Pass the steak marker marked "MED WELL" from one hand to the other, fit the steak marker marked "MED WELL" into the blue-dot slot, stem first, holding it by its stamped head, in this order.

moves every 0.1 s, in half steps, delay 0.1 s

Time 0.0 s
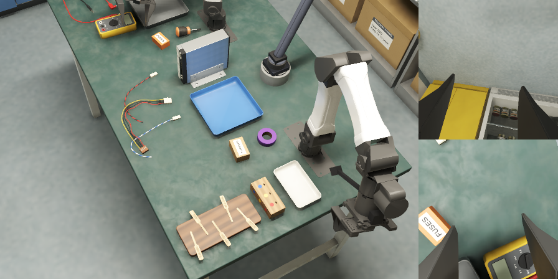C556 R440786551483592464408472472075 L592788373498591459595515528075

hold
R503496492498496501500 L493498499
R506490481496488505500 L479496498499500498500
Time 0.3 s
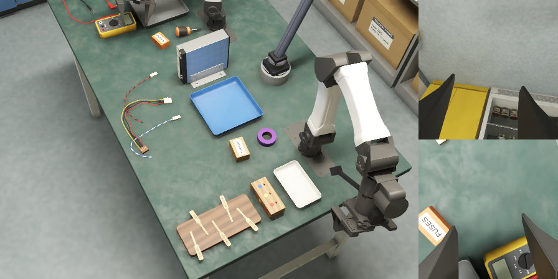C556 R440786551483592464408472471075 L592788373498591459595515528075

R511482465491476509500 L461494495501498497500
R516470444486466512460 L444490491500498496460
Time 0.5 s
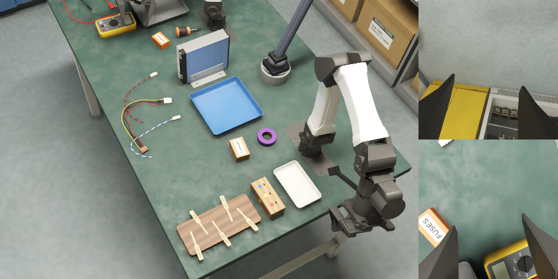C556 R441786549484591462410471468075 L590788373498591459595514528075

R520456425481454519460 L426488486499498494460
R525444408476442524461 L407486480496496493476
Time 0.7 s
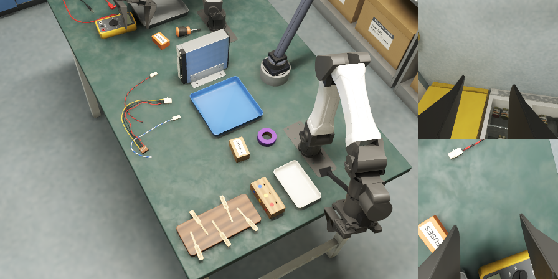C556 R443783544486589456415466459060 L584789372500592460595513529043

R532442400475436526500 L397486479496496493500
R536444396473434525500 L393492481499496494500
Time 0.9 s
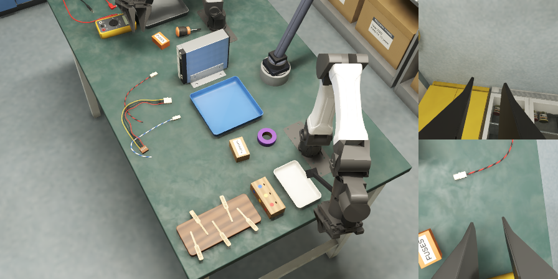C556 R446778535488584447428456446032 L574787370502591459595511529030

R541450400472434524500 L393498485501496493500
R545454403473436523500 L393500490501496493500
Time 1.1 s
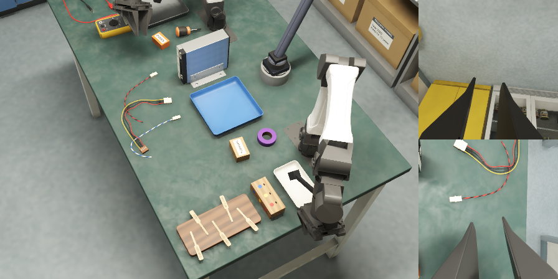C556 R450773525495578437446445437032 L564787368504591458595509530030

R549454403474436524500 L393500492498496492500
R554456405473434525500 L392498495496496493500
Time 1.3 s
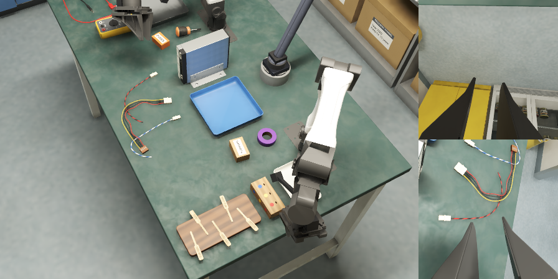C556 R454769516503572431464436432032 L553787367507591458595507531030

R563460407470434524500 L392496499495496491500
R568464409472434524500 L394494503494496492500
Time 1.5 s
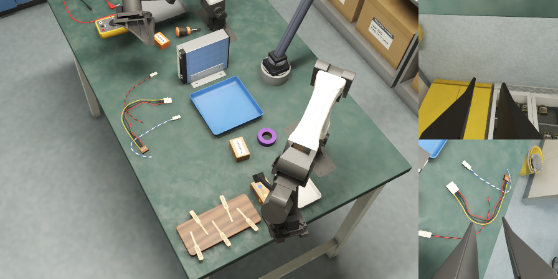C556 R460765507513566426485428433032 L543786367510590457594505532030

R576468412472434524500 L395496505494496492500
R580470414472436524500 L395498506494496492500
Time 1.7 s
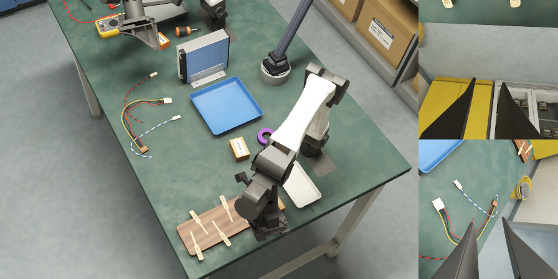C556 R467762498524561424506421439032 L532786367512588455594504533030

R587474419471436522500 L394502507492496493500
R591476419469434523500 L391508511492496493500
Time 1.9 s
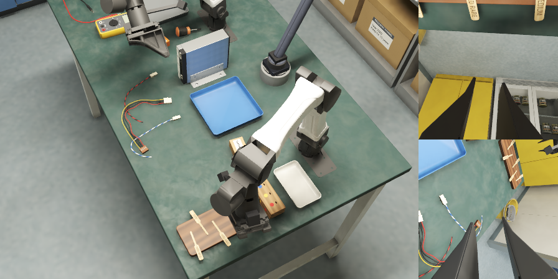C556 R474759490536556425524417449032 L522785367515587453594503535030

R594480425471438522500 L395518511492496493500
R591484433472444519500 L402528510492496493500
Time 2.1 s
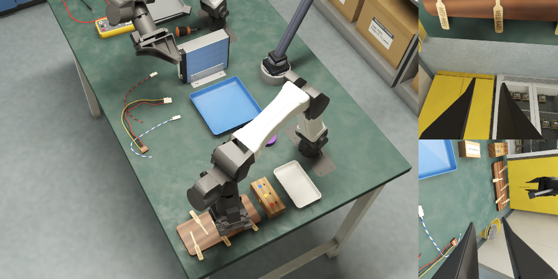C556 R483757483547552429541415465032 L512786368517585451593502536030

R582490445476452515500 L417536509493498495500
R567494455480460513500 L432542508495498494500
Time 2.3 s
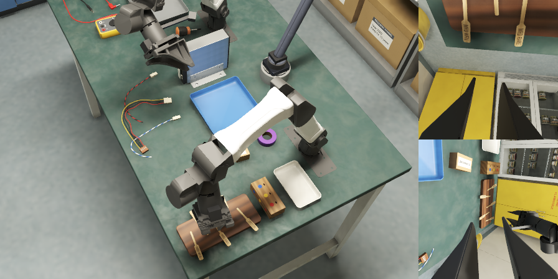C556 R491755476556549433551416481032 L502789369519584449593502537030

R552496465485470510500 L449538506
R535498475489480505500 L465530502498498496500
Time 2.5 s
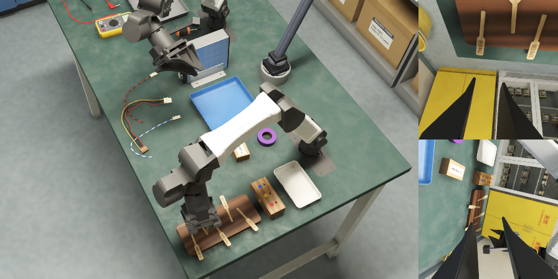C556 R497755472561547437557418493032 L496792370520583447593501537030

R522500486495488503500 L479520502
hold
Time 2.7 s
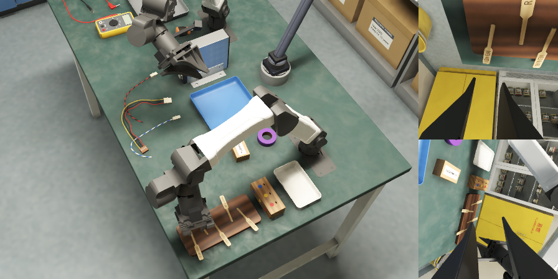C556 R500755471564547439558419499032 L493795370520583447593501537030

hold
hold
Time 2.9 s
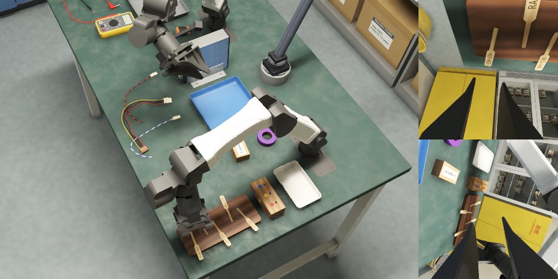C556 R500755470564547439559419500032 L493795370520583447593501537030

L499520498498496496492
L500534496498494496500
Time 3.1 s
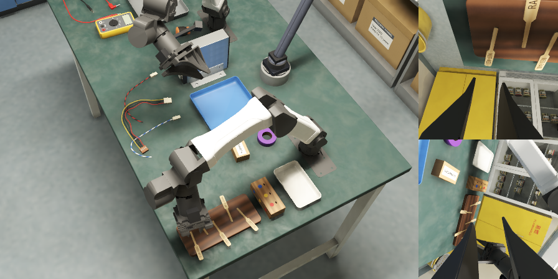C556 R500755470564547439559419500032 L493796370521582447592501538022

L502550495498492496500
L505558497500492496500
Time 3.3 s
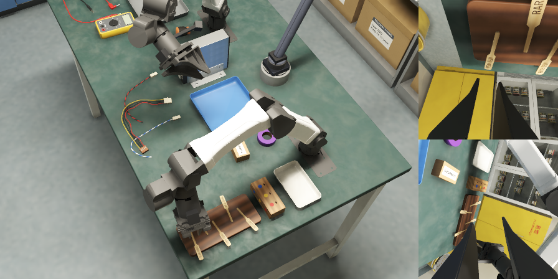C556 R501755470564547439559419500032 L493798369522582447592501540022

L504560500
L503554501501496497500
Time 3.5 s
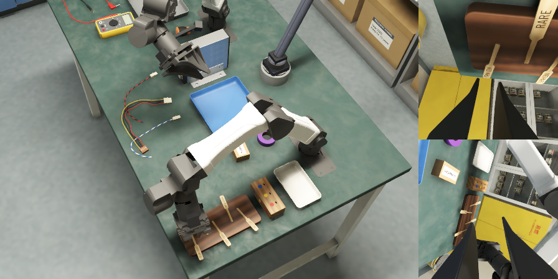C556 R500755470564547439559419500032 L493803369524582448591500542022

L504544498
L503536501
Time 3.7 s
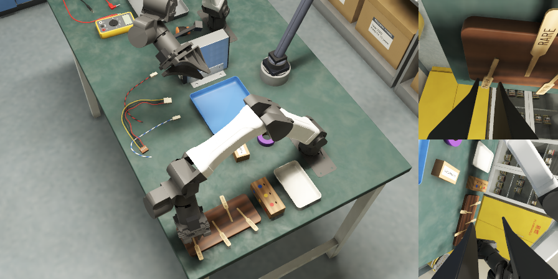C556 R501755470564547439559419500032 L493807369524582448590500543022

hold
L504518500
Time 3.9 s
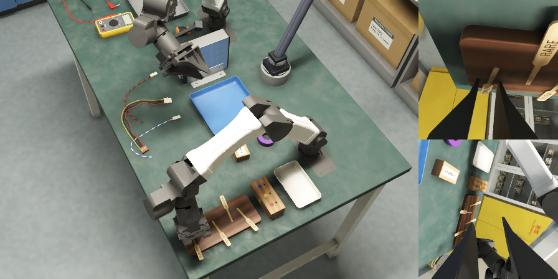C556 R501755470564547439559419500032 L493808369524582448590500543022

L504516500501498497479
hold
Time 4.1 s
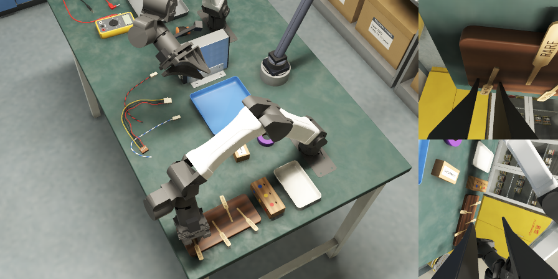C556 R501755470564547439559419500032 L493808369524582448590500543022

hold
hold
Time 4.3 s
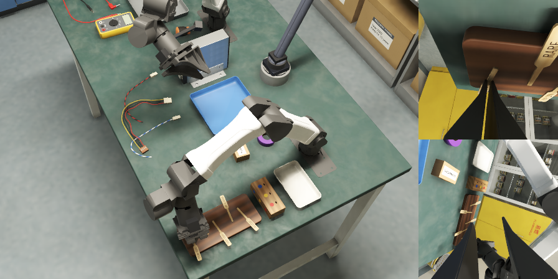C556 R501755470564547439559419500032 L493808369524582448590501543004

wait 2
R504502495 L505504511500504496500
R504504495 L507490523499508498500
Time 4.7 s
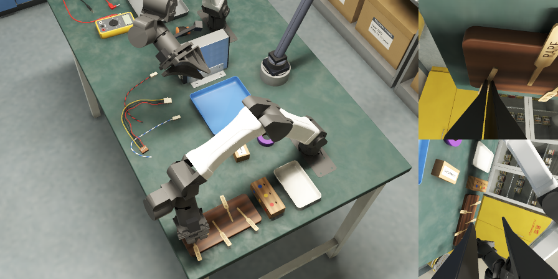C556 R501755470564547439559419500032 L493808369524582448590501543004

R506506495 L514470540497512499500
R505508493499498498500 L513446561496520502500
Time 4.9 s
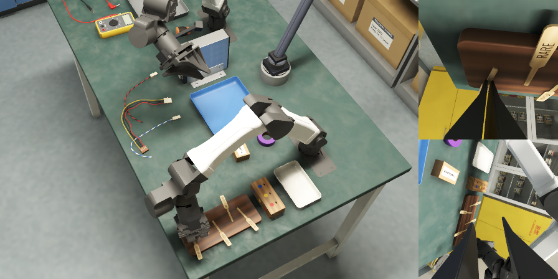C556 R501755470564547439559419500032 L494808371523581447591500540004

R507512492 L511424578490528507500
R508516494 L515414591488534511500
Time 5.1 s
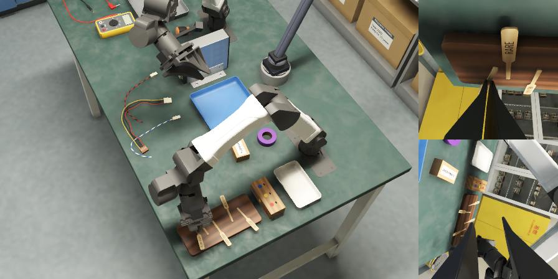C556 R501754470564546439559419501032 L495803378519581445594501534004

R511518495502498499500 L524420607486538512500
R510518493 L531432612485540510500
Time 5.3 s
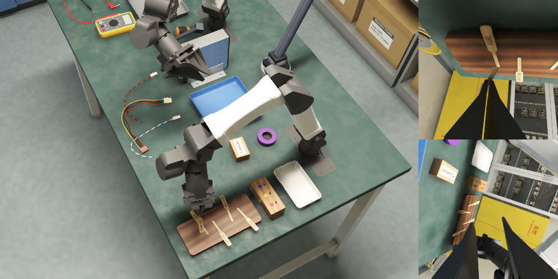C556 R502756469565546439559419502032 L496793390505579438598508518004

R508518494500498500500 L537448616485540510500
R508520494 L540458617485542510500
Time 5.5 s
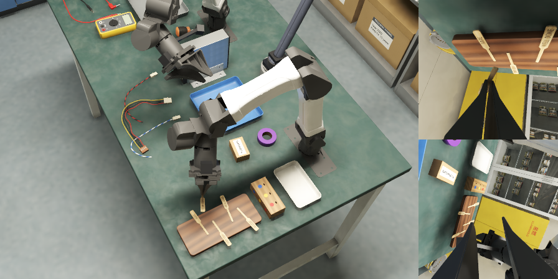C556 R502756468565546439559419503032 L499787401494576435599512505004

R508520494500500500500 L543462619483546511500
R510518493 L546464620480550515500
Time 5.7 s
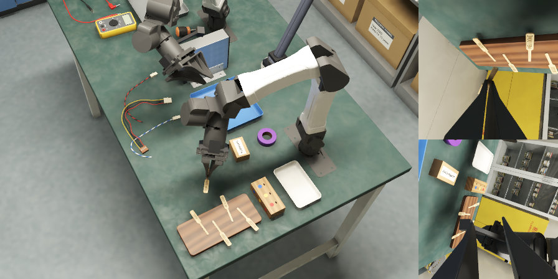C556 R503758468565546439559419503032 L502785411484573434599515493004

R510516493498500501500 L547468618480552517500
R512514494 L550474616481554519500
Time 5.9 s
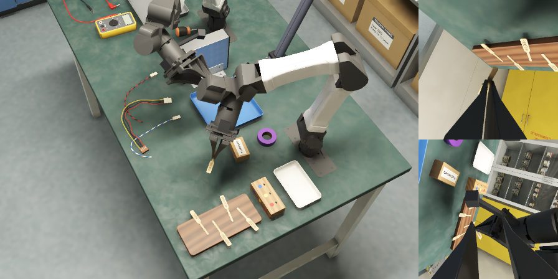C556 R504759467565545439559419503032 L506781423468567434595520475004

R514512493 L550476614481558521500
R517508494497500504500 L551480609481558521500
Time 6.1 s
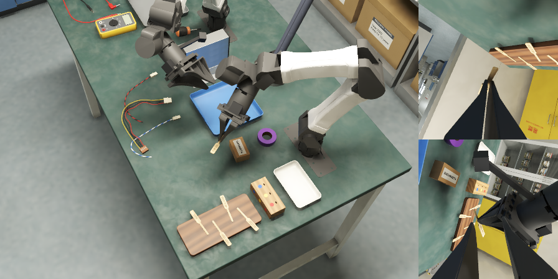C556 R505761466565545439559419503032 L510778435451561438586525456004

R519504493 L547482600483556520500
R519504493496498502500 L543486588484550517500
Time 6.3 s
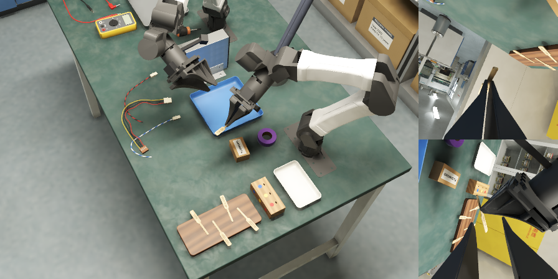C556 R506763465565545439560420504032 L515775448431551449570529434004

R519502493 L535488572485542514500
R517502494 L528492555488534511500
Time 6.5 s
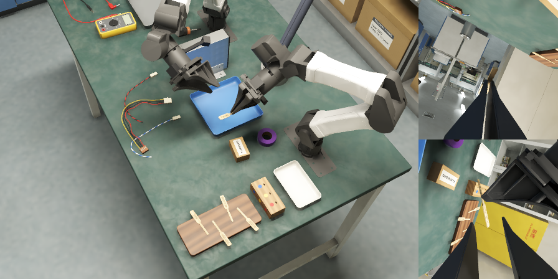C556 R508763465566545439560420505032 L518774455423547457560530425004

R513504495 L520496539491524509500
R510502497 L515498526492516506500
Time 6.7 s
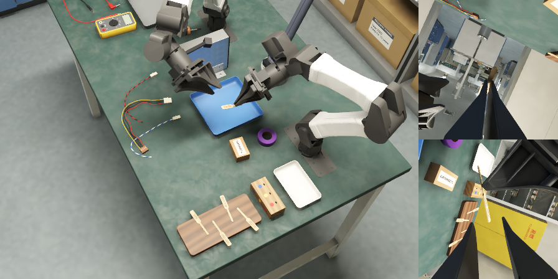C556 R509763464566545439559420505032 L520773461417542464550530419004

R508498498 L508500512
hold
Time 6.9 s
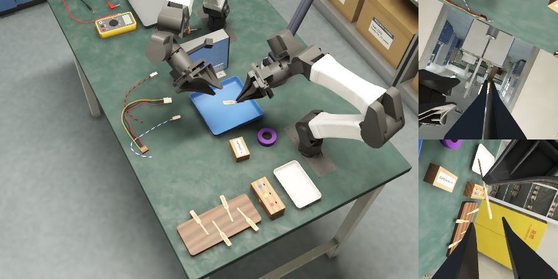C556 R510764464566545439559420505032 L521772463414540468545529416004

R503498501499500503500
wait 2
R502494495503504505500
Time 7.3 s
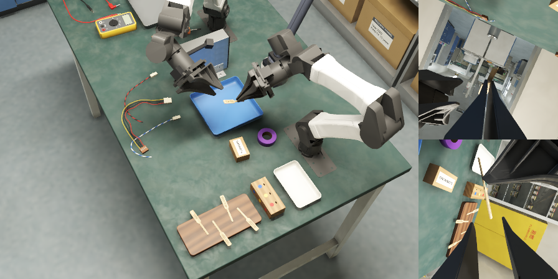C556 R510764464566545439560420506032 L521772463414540468545529415004

R501492488506506508500
R501488488505504506500
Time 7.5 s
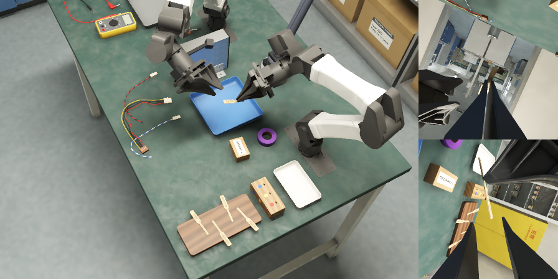C556 R510764463564547439561421503032 L521772463414540468545529415004

hold
hold
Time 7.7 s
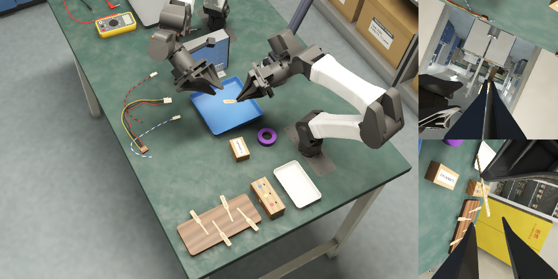C556 R510762463563548439562422503032 L521772463414540468545529415004

hold
R504518491501500497500
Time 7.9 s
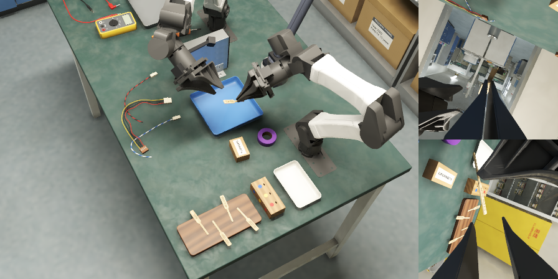C556 R510761462563548439563422503032 L521772463414540468545529415004

R510526484498500496494
R514534479496500493500
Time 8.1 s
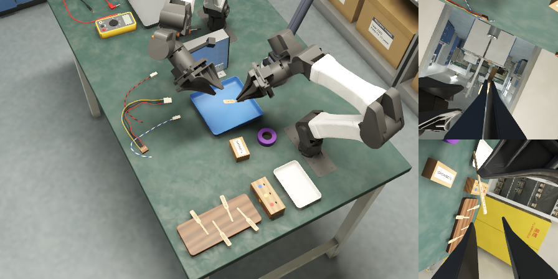C556 R510762461563547438562422503032 L521772463414540468545529415004

R520536478496498493500
R523532479 L503502496
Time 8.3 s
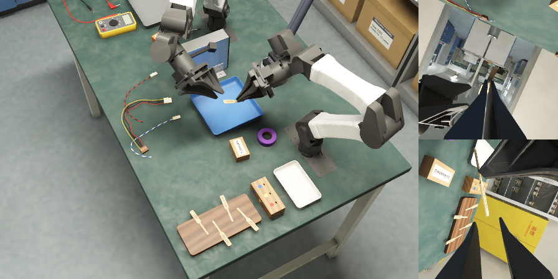C556 R511764459563545437561421505026 L521772463414540468545529415004

R524526481
R520520485
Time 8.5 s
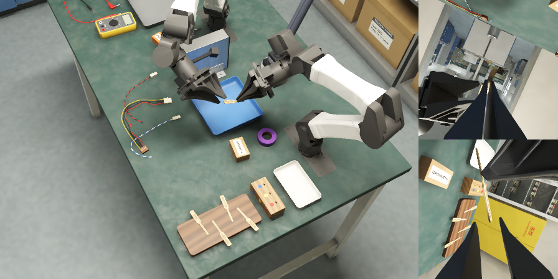C556 R514766457564543437560420507026 L522772463414540468545529415004

R514520488
R509518491
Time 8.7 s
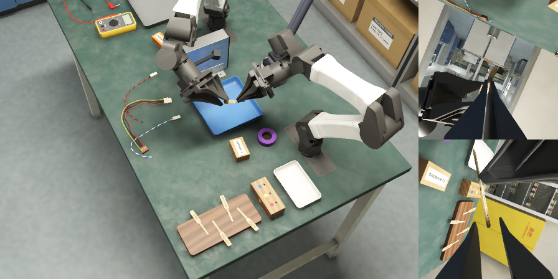C556 R515767456565543437560420507026 L522772463414540468545529415004

hold
hold
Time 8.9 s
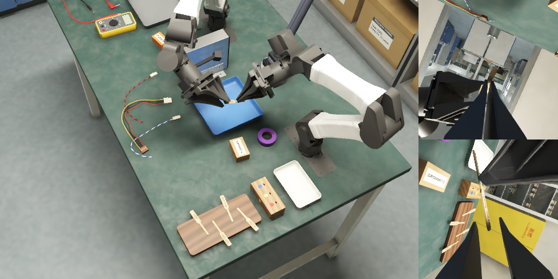C556 R515767456565543437560420507026 L522772463414540468545529415004

R501512497502500499474
hold
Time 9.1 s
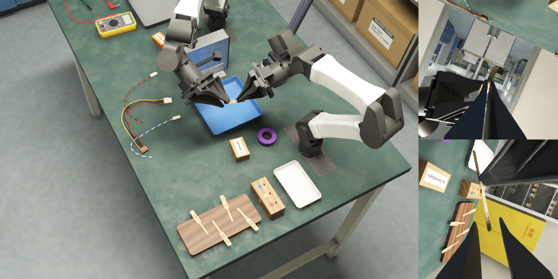C556 R515767456565543437560420507026 L522772463414540468545529415004

R504512498
hold
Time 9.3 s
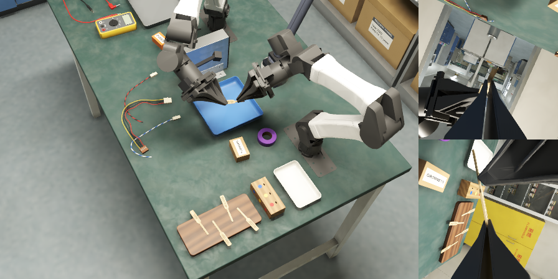C556 R515767455565543437560420507001 L522772463414540468545529415004

hold
hold
L501502497498500501526
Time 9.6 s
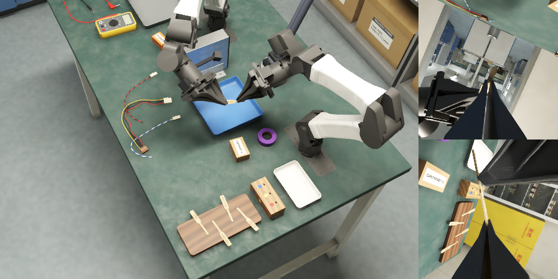C556 R515767455565543437560420507001 L522772463414540468545529415004

hold
hold
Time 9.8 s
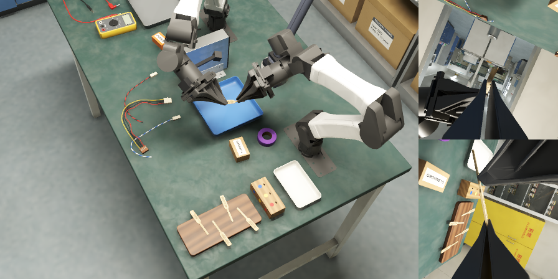C556 R515767455565543437560420507001 L522772463414540468545529415017

hold
R500518496503502501500 L503498492502498499500
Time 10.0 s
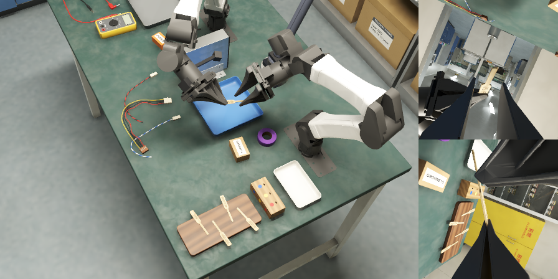C556 R515767455565543437560420507001 L522772463414540468545529415030

R498524492500500504500 L504494482511494499500
R495530487497500508500 L509488469521490496500
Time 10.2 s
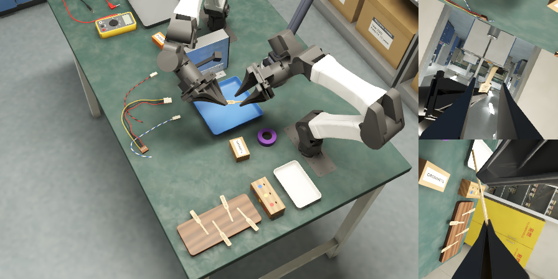C556 R515768455564543437560420507001 L522772462415541468546529416030

R494534479495498512500 L510480454529482496500
R495534473490496516500 L512478444538476496540
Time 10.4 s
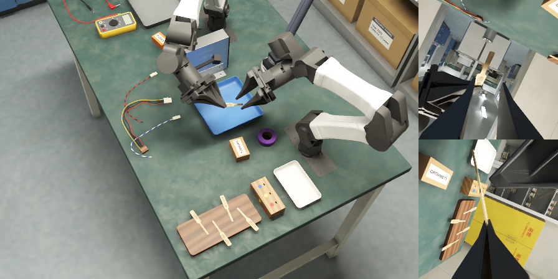C556 R514769454563544436562422509001 L523772458417545467550535420030

R497530468487494518500 L515480436547472496540
R500516464483494520500 L515484436550470497540
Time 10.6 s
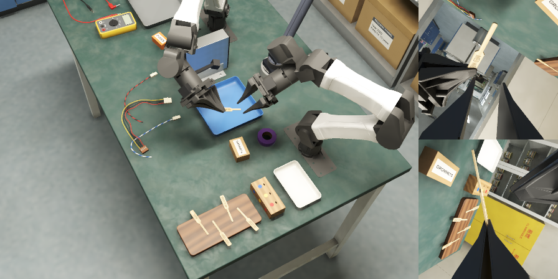C556 R514774451562545436567427513001 L524770451422553466560547434051

R503506462481492521500 L513488442546470497524
R508498462482492523500 L510492445543472496500
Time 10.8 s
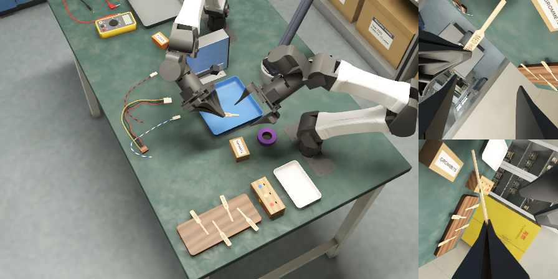C556 R514774449561545435570431517001 L525769446425558467565553446075

R513496460482492523500 L509496444544470498500
R517496460484492522500 L506500441544470498500
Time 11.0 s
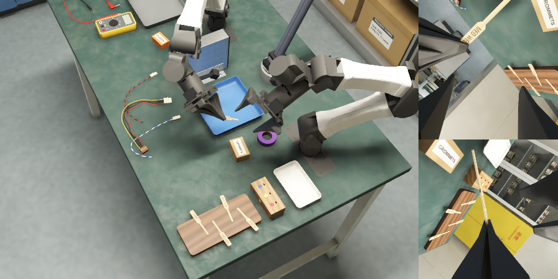C556 R515773446559546434574437523001 L526769441430564468571559461075

R521496458484492522500 L506506434547470496500
R526496455484494522500 L510508427553472498500
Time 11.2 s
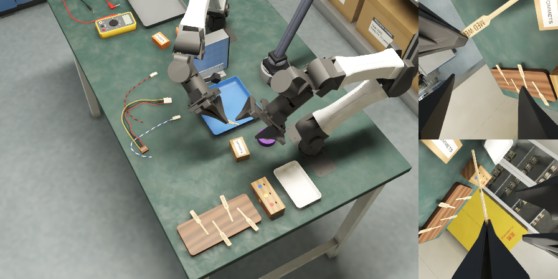C556 R517772442558546433578444529001 L526770435434569471575563478075

R533494450482494523500 L515510420557470502500
R540494446481494523500 L522510417560468507500
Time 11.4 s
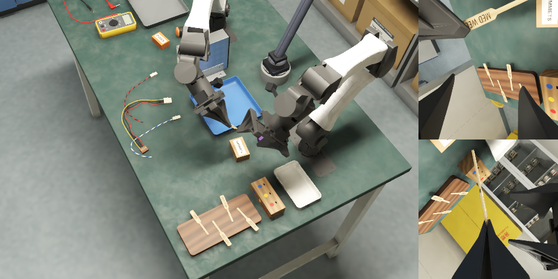C556 R519771438556546431581452533001 L527771427437574477576564498075

R542496442478494523500 L530512417562468511500
R547498442478494523500 L535516419563470513500
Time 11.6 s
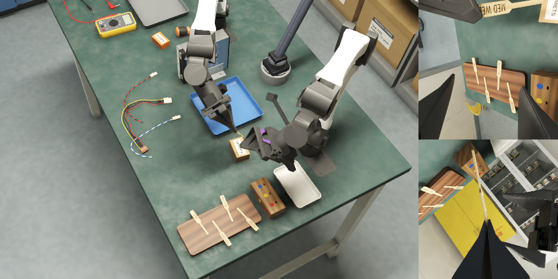C556 R524770432554545429584462539001 L531773417437576487572564525075

R549502439478494523500 L540520421564470515500
R553504441477496521500 L541520427564470515500
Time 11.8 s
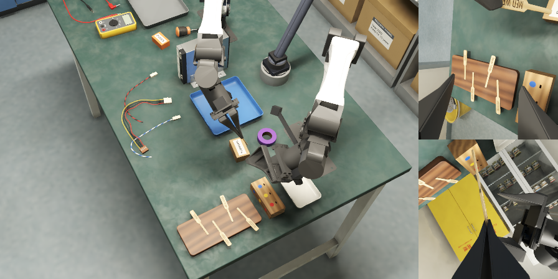C556 R527770428552544427585470542001 L533775411435576495568561542075

R556510442475496522500 L545522430565470516500
R555514445475498522500 L547526433560472516500
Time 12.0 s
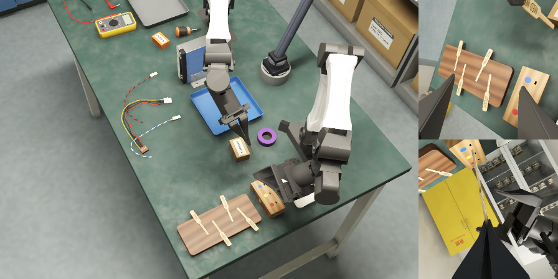C556 R532770423550542424586479545001 L538777404431573504559552561075

R550518449476498519500 L547526438557476515500
R542518458480498517500 L543524444549478513500
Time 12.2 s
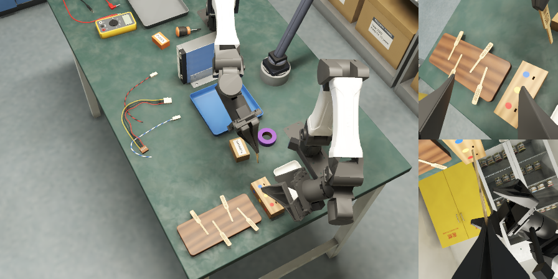C556 R537771418548539421587489547001 L542780397427567512550541576075

R535516467482496514500 L537522450539480511500
R527514475486498512500 L530518462529484508500
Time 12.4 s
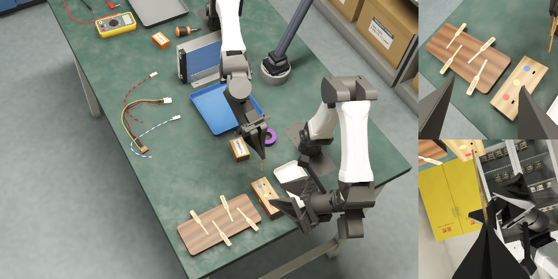C556 R541773415546537420587496549001 L546782392424562517543530585075

R519512481488498508500 L523512470521488505500
R511510487 L514506479512492505500
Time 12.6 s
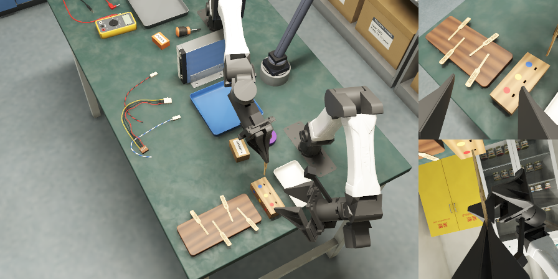C556 R543773413546535418587501549001 L549784389422559519538522590075

L507502487506496504500
hold
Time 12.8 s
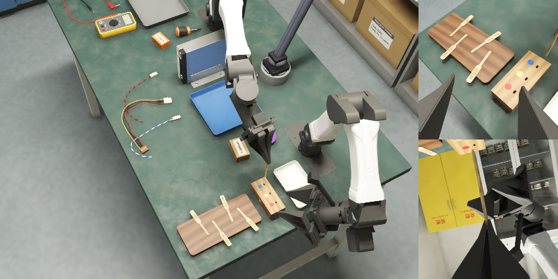C556 R544773412546533418587503550001 L550785388421558519536520591075

hold
hold
R505528493
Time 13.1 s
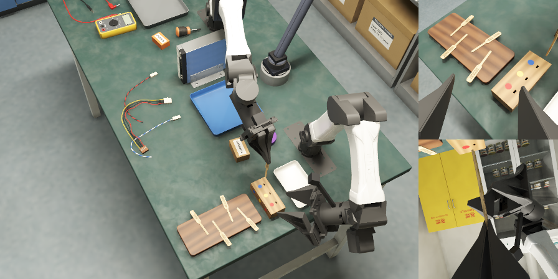C556 R544772412546533418587503550001 L550785387421558519536519591075

R507540492503498501500
R507544492
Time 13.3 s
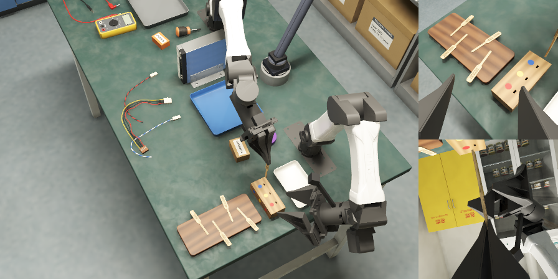C556 R544774411546533418587503550001 L550785387421558519536519591075

R507540492504498500500
R506532495
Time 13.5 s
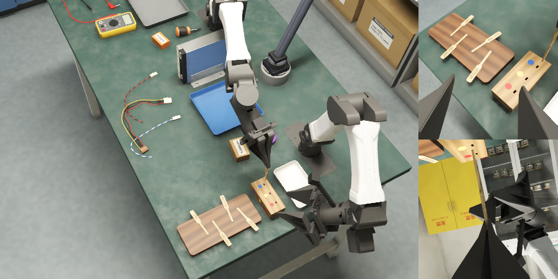C556 R544777411546534418587502550001 L550785387421558519536519591075

R507524496
R505516497
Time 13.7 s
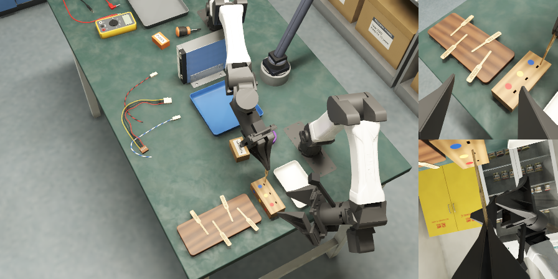C556 R544779411546535418587502550001 L550785387421558519536519591075

hold
R506520499
hold
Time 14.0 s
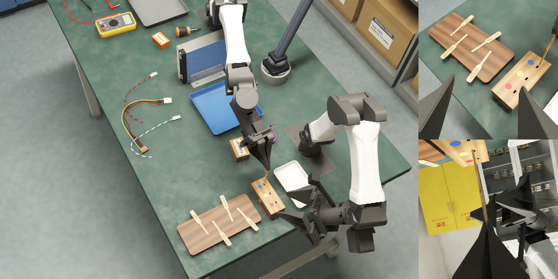C556 R544778410546534418587502550001 L550785387421558519536519591075

hold
R504524498503498501500
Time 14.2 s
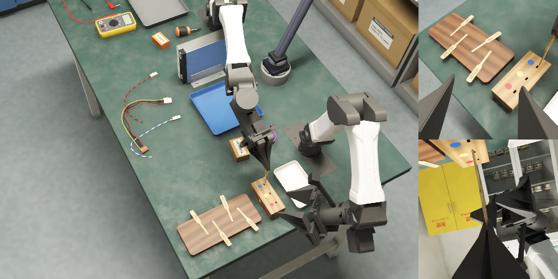C556 R544779410546534418587502550001 L550785387421558519536519591075

R504530498
R504532500504500500500
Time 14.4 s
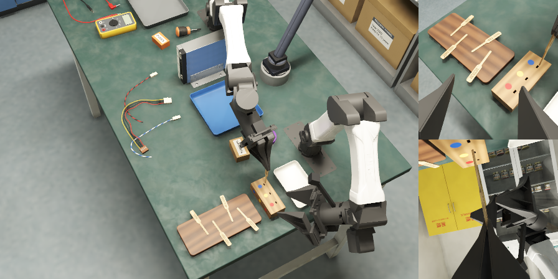C556 R544779410546535418587502550001 L550785387421558519536519591075

R502530499505500502500
R498532496505502502500
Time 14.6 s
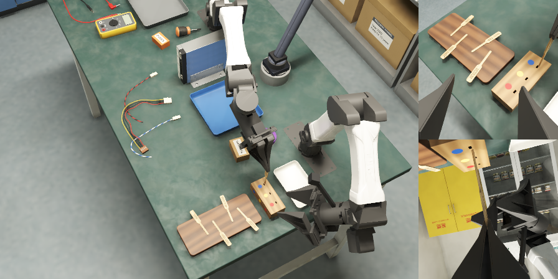C556 R544780410546535419587502550001 L550785387421558519536519591075

R496532497505504502500
R495534498506504504500
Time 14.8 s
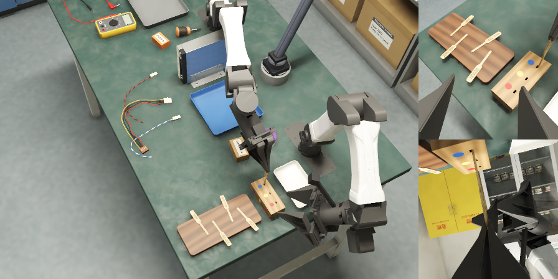C556 R544781410546536419587502550001 L550785387421558519536519591075

R496538500506504504500
R493538499506504504500
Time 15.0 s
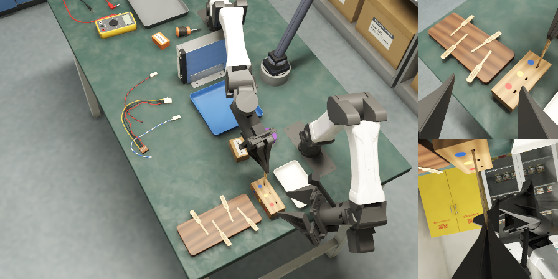C556 R544781410545536418587502549001 L550785387421558519536519591075

R493540499
R498540501
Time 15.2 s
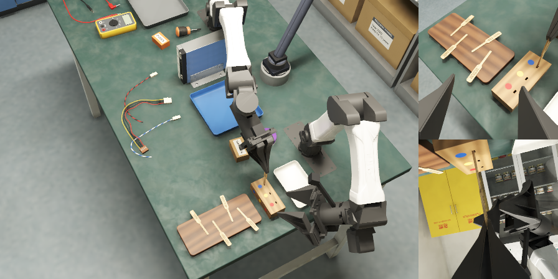C556 R543782410544536418588502548001 L550785387421558519536519591075

R503536501505500502500
hold
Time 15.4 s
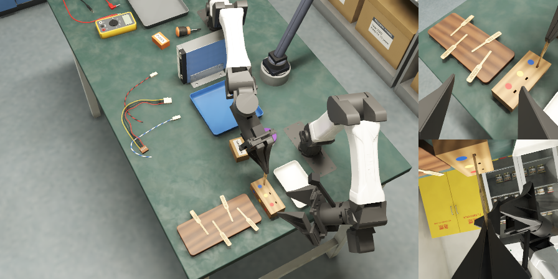C556 R544783410544536418588502548001 L550785387421558519536519591075

R501530502505500502500
hold
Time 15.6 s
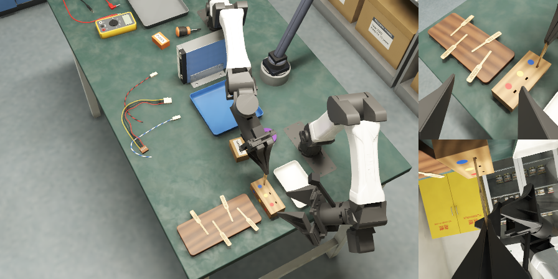C556 R544783410545537418587502548001 L550785387421558519536519591075

hold
R498536501
R500546500
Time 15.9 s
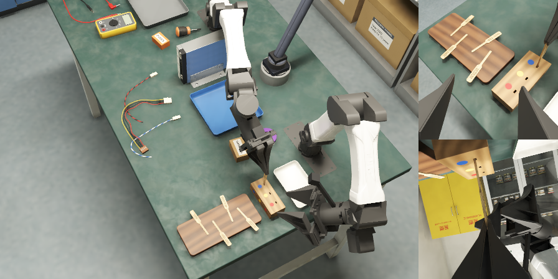C556 R544783410544537418587502548001 L550785387421558519536519591075

R500546500503500501500
R497540499
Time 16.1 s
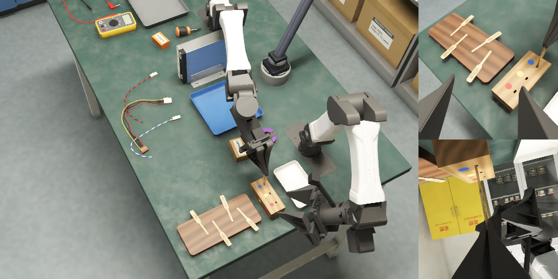C556 R543786409544537418588502548001 L550785387421558519536519591075

R503532501
hold
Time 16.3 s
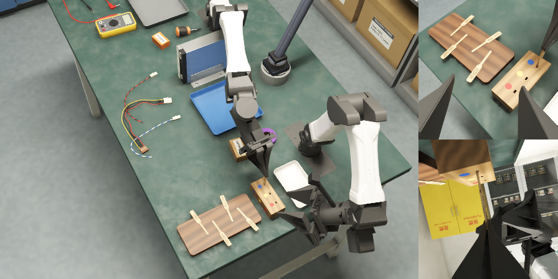C556 R544786409545536418587502549001 L550785387421558519536519591075

hold
R500516500503500501529
R501504502500500500500
R500502500
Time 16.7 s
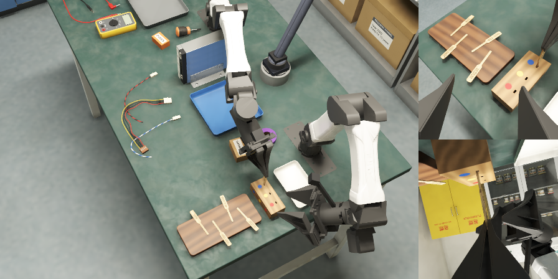C556 R544786409545536418587502549001 L550785387421558519536519591075

R501500502
R497484504
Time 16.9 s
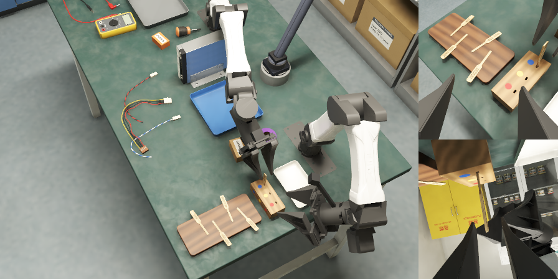C556 R544787409545536418587502549030 L550785387421558519536519591075

R496466506
R498444510
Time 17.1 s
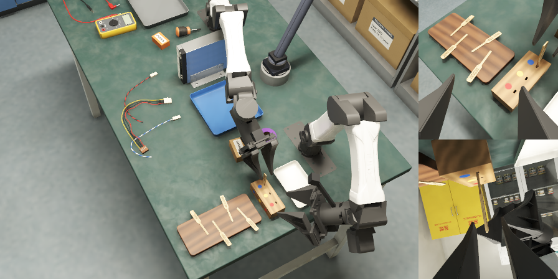C556 R543787409544536418588502548030 L550785387421558519536519591075

R496416513
R488396524
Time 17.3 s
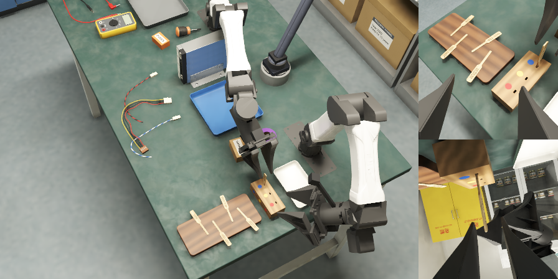C556 R543786411544539419588501548030 L550785387421558519536519591075

R482392534
R475404540
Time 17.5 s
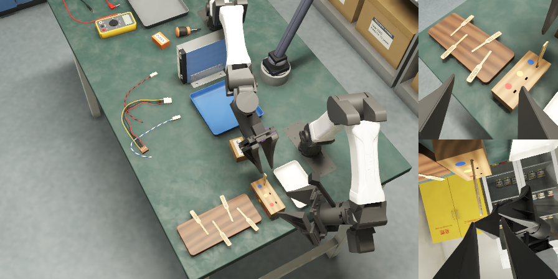C556 R542777413544538419588501548030 L550785387421558519536519591075

R475430542
R477458539
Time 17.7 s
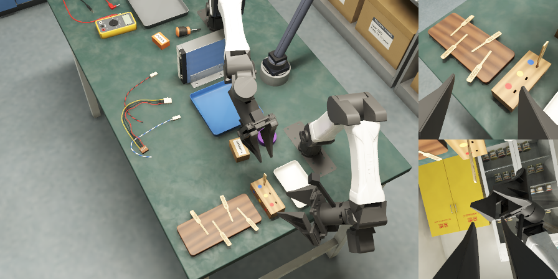C556 R541770416544536418588502548030 L550785387421558519536519591075

R484478531
R490490521
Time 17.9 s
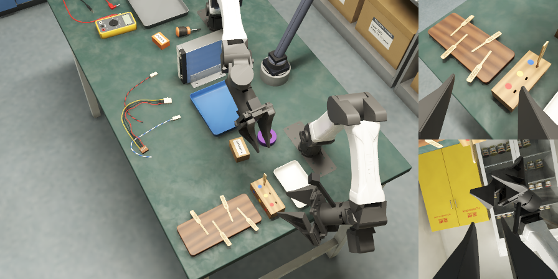C556 R538765419544535417588502548030 L550785387421558519536519591075

hold
R496490509
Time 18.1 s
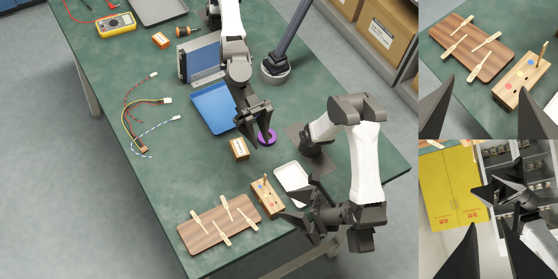C556 R538765421544536418588502548030 L550785387421558519536519591075

hold
hold
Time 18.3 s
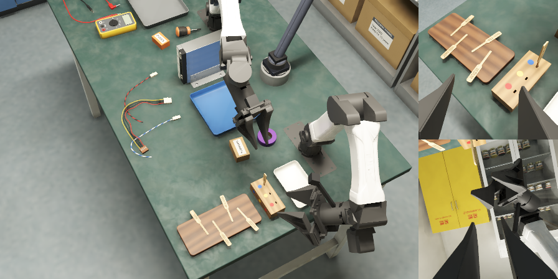C556 R538765421544536418588502548030 L550785387421558519536519591075

hold
hold
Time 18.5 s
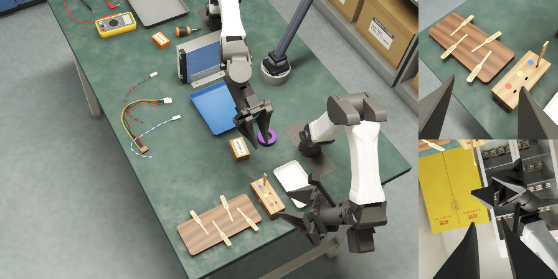C556 R538765421544536418588502548030 L550785387421558519536519591075

hold
hold
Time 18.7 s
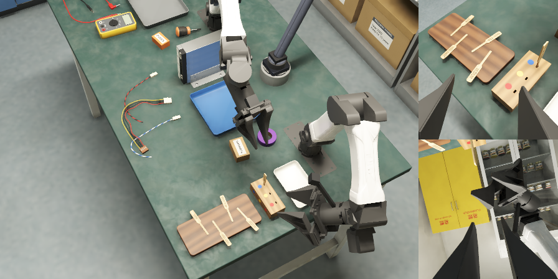C556 R538765421544536418588502548030 L550785387421558519536519591075

hold
hold
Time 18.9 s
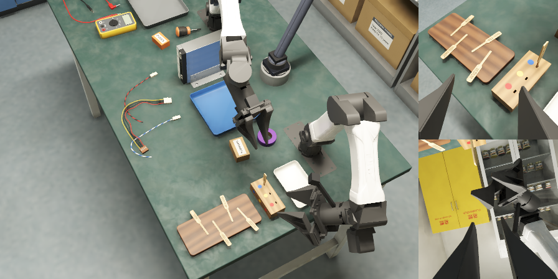C556 R538765421544536418588502548030 L550785387421558519536519591075

done
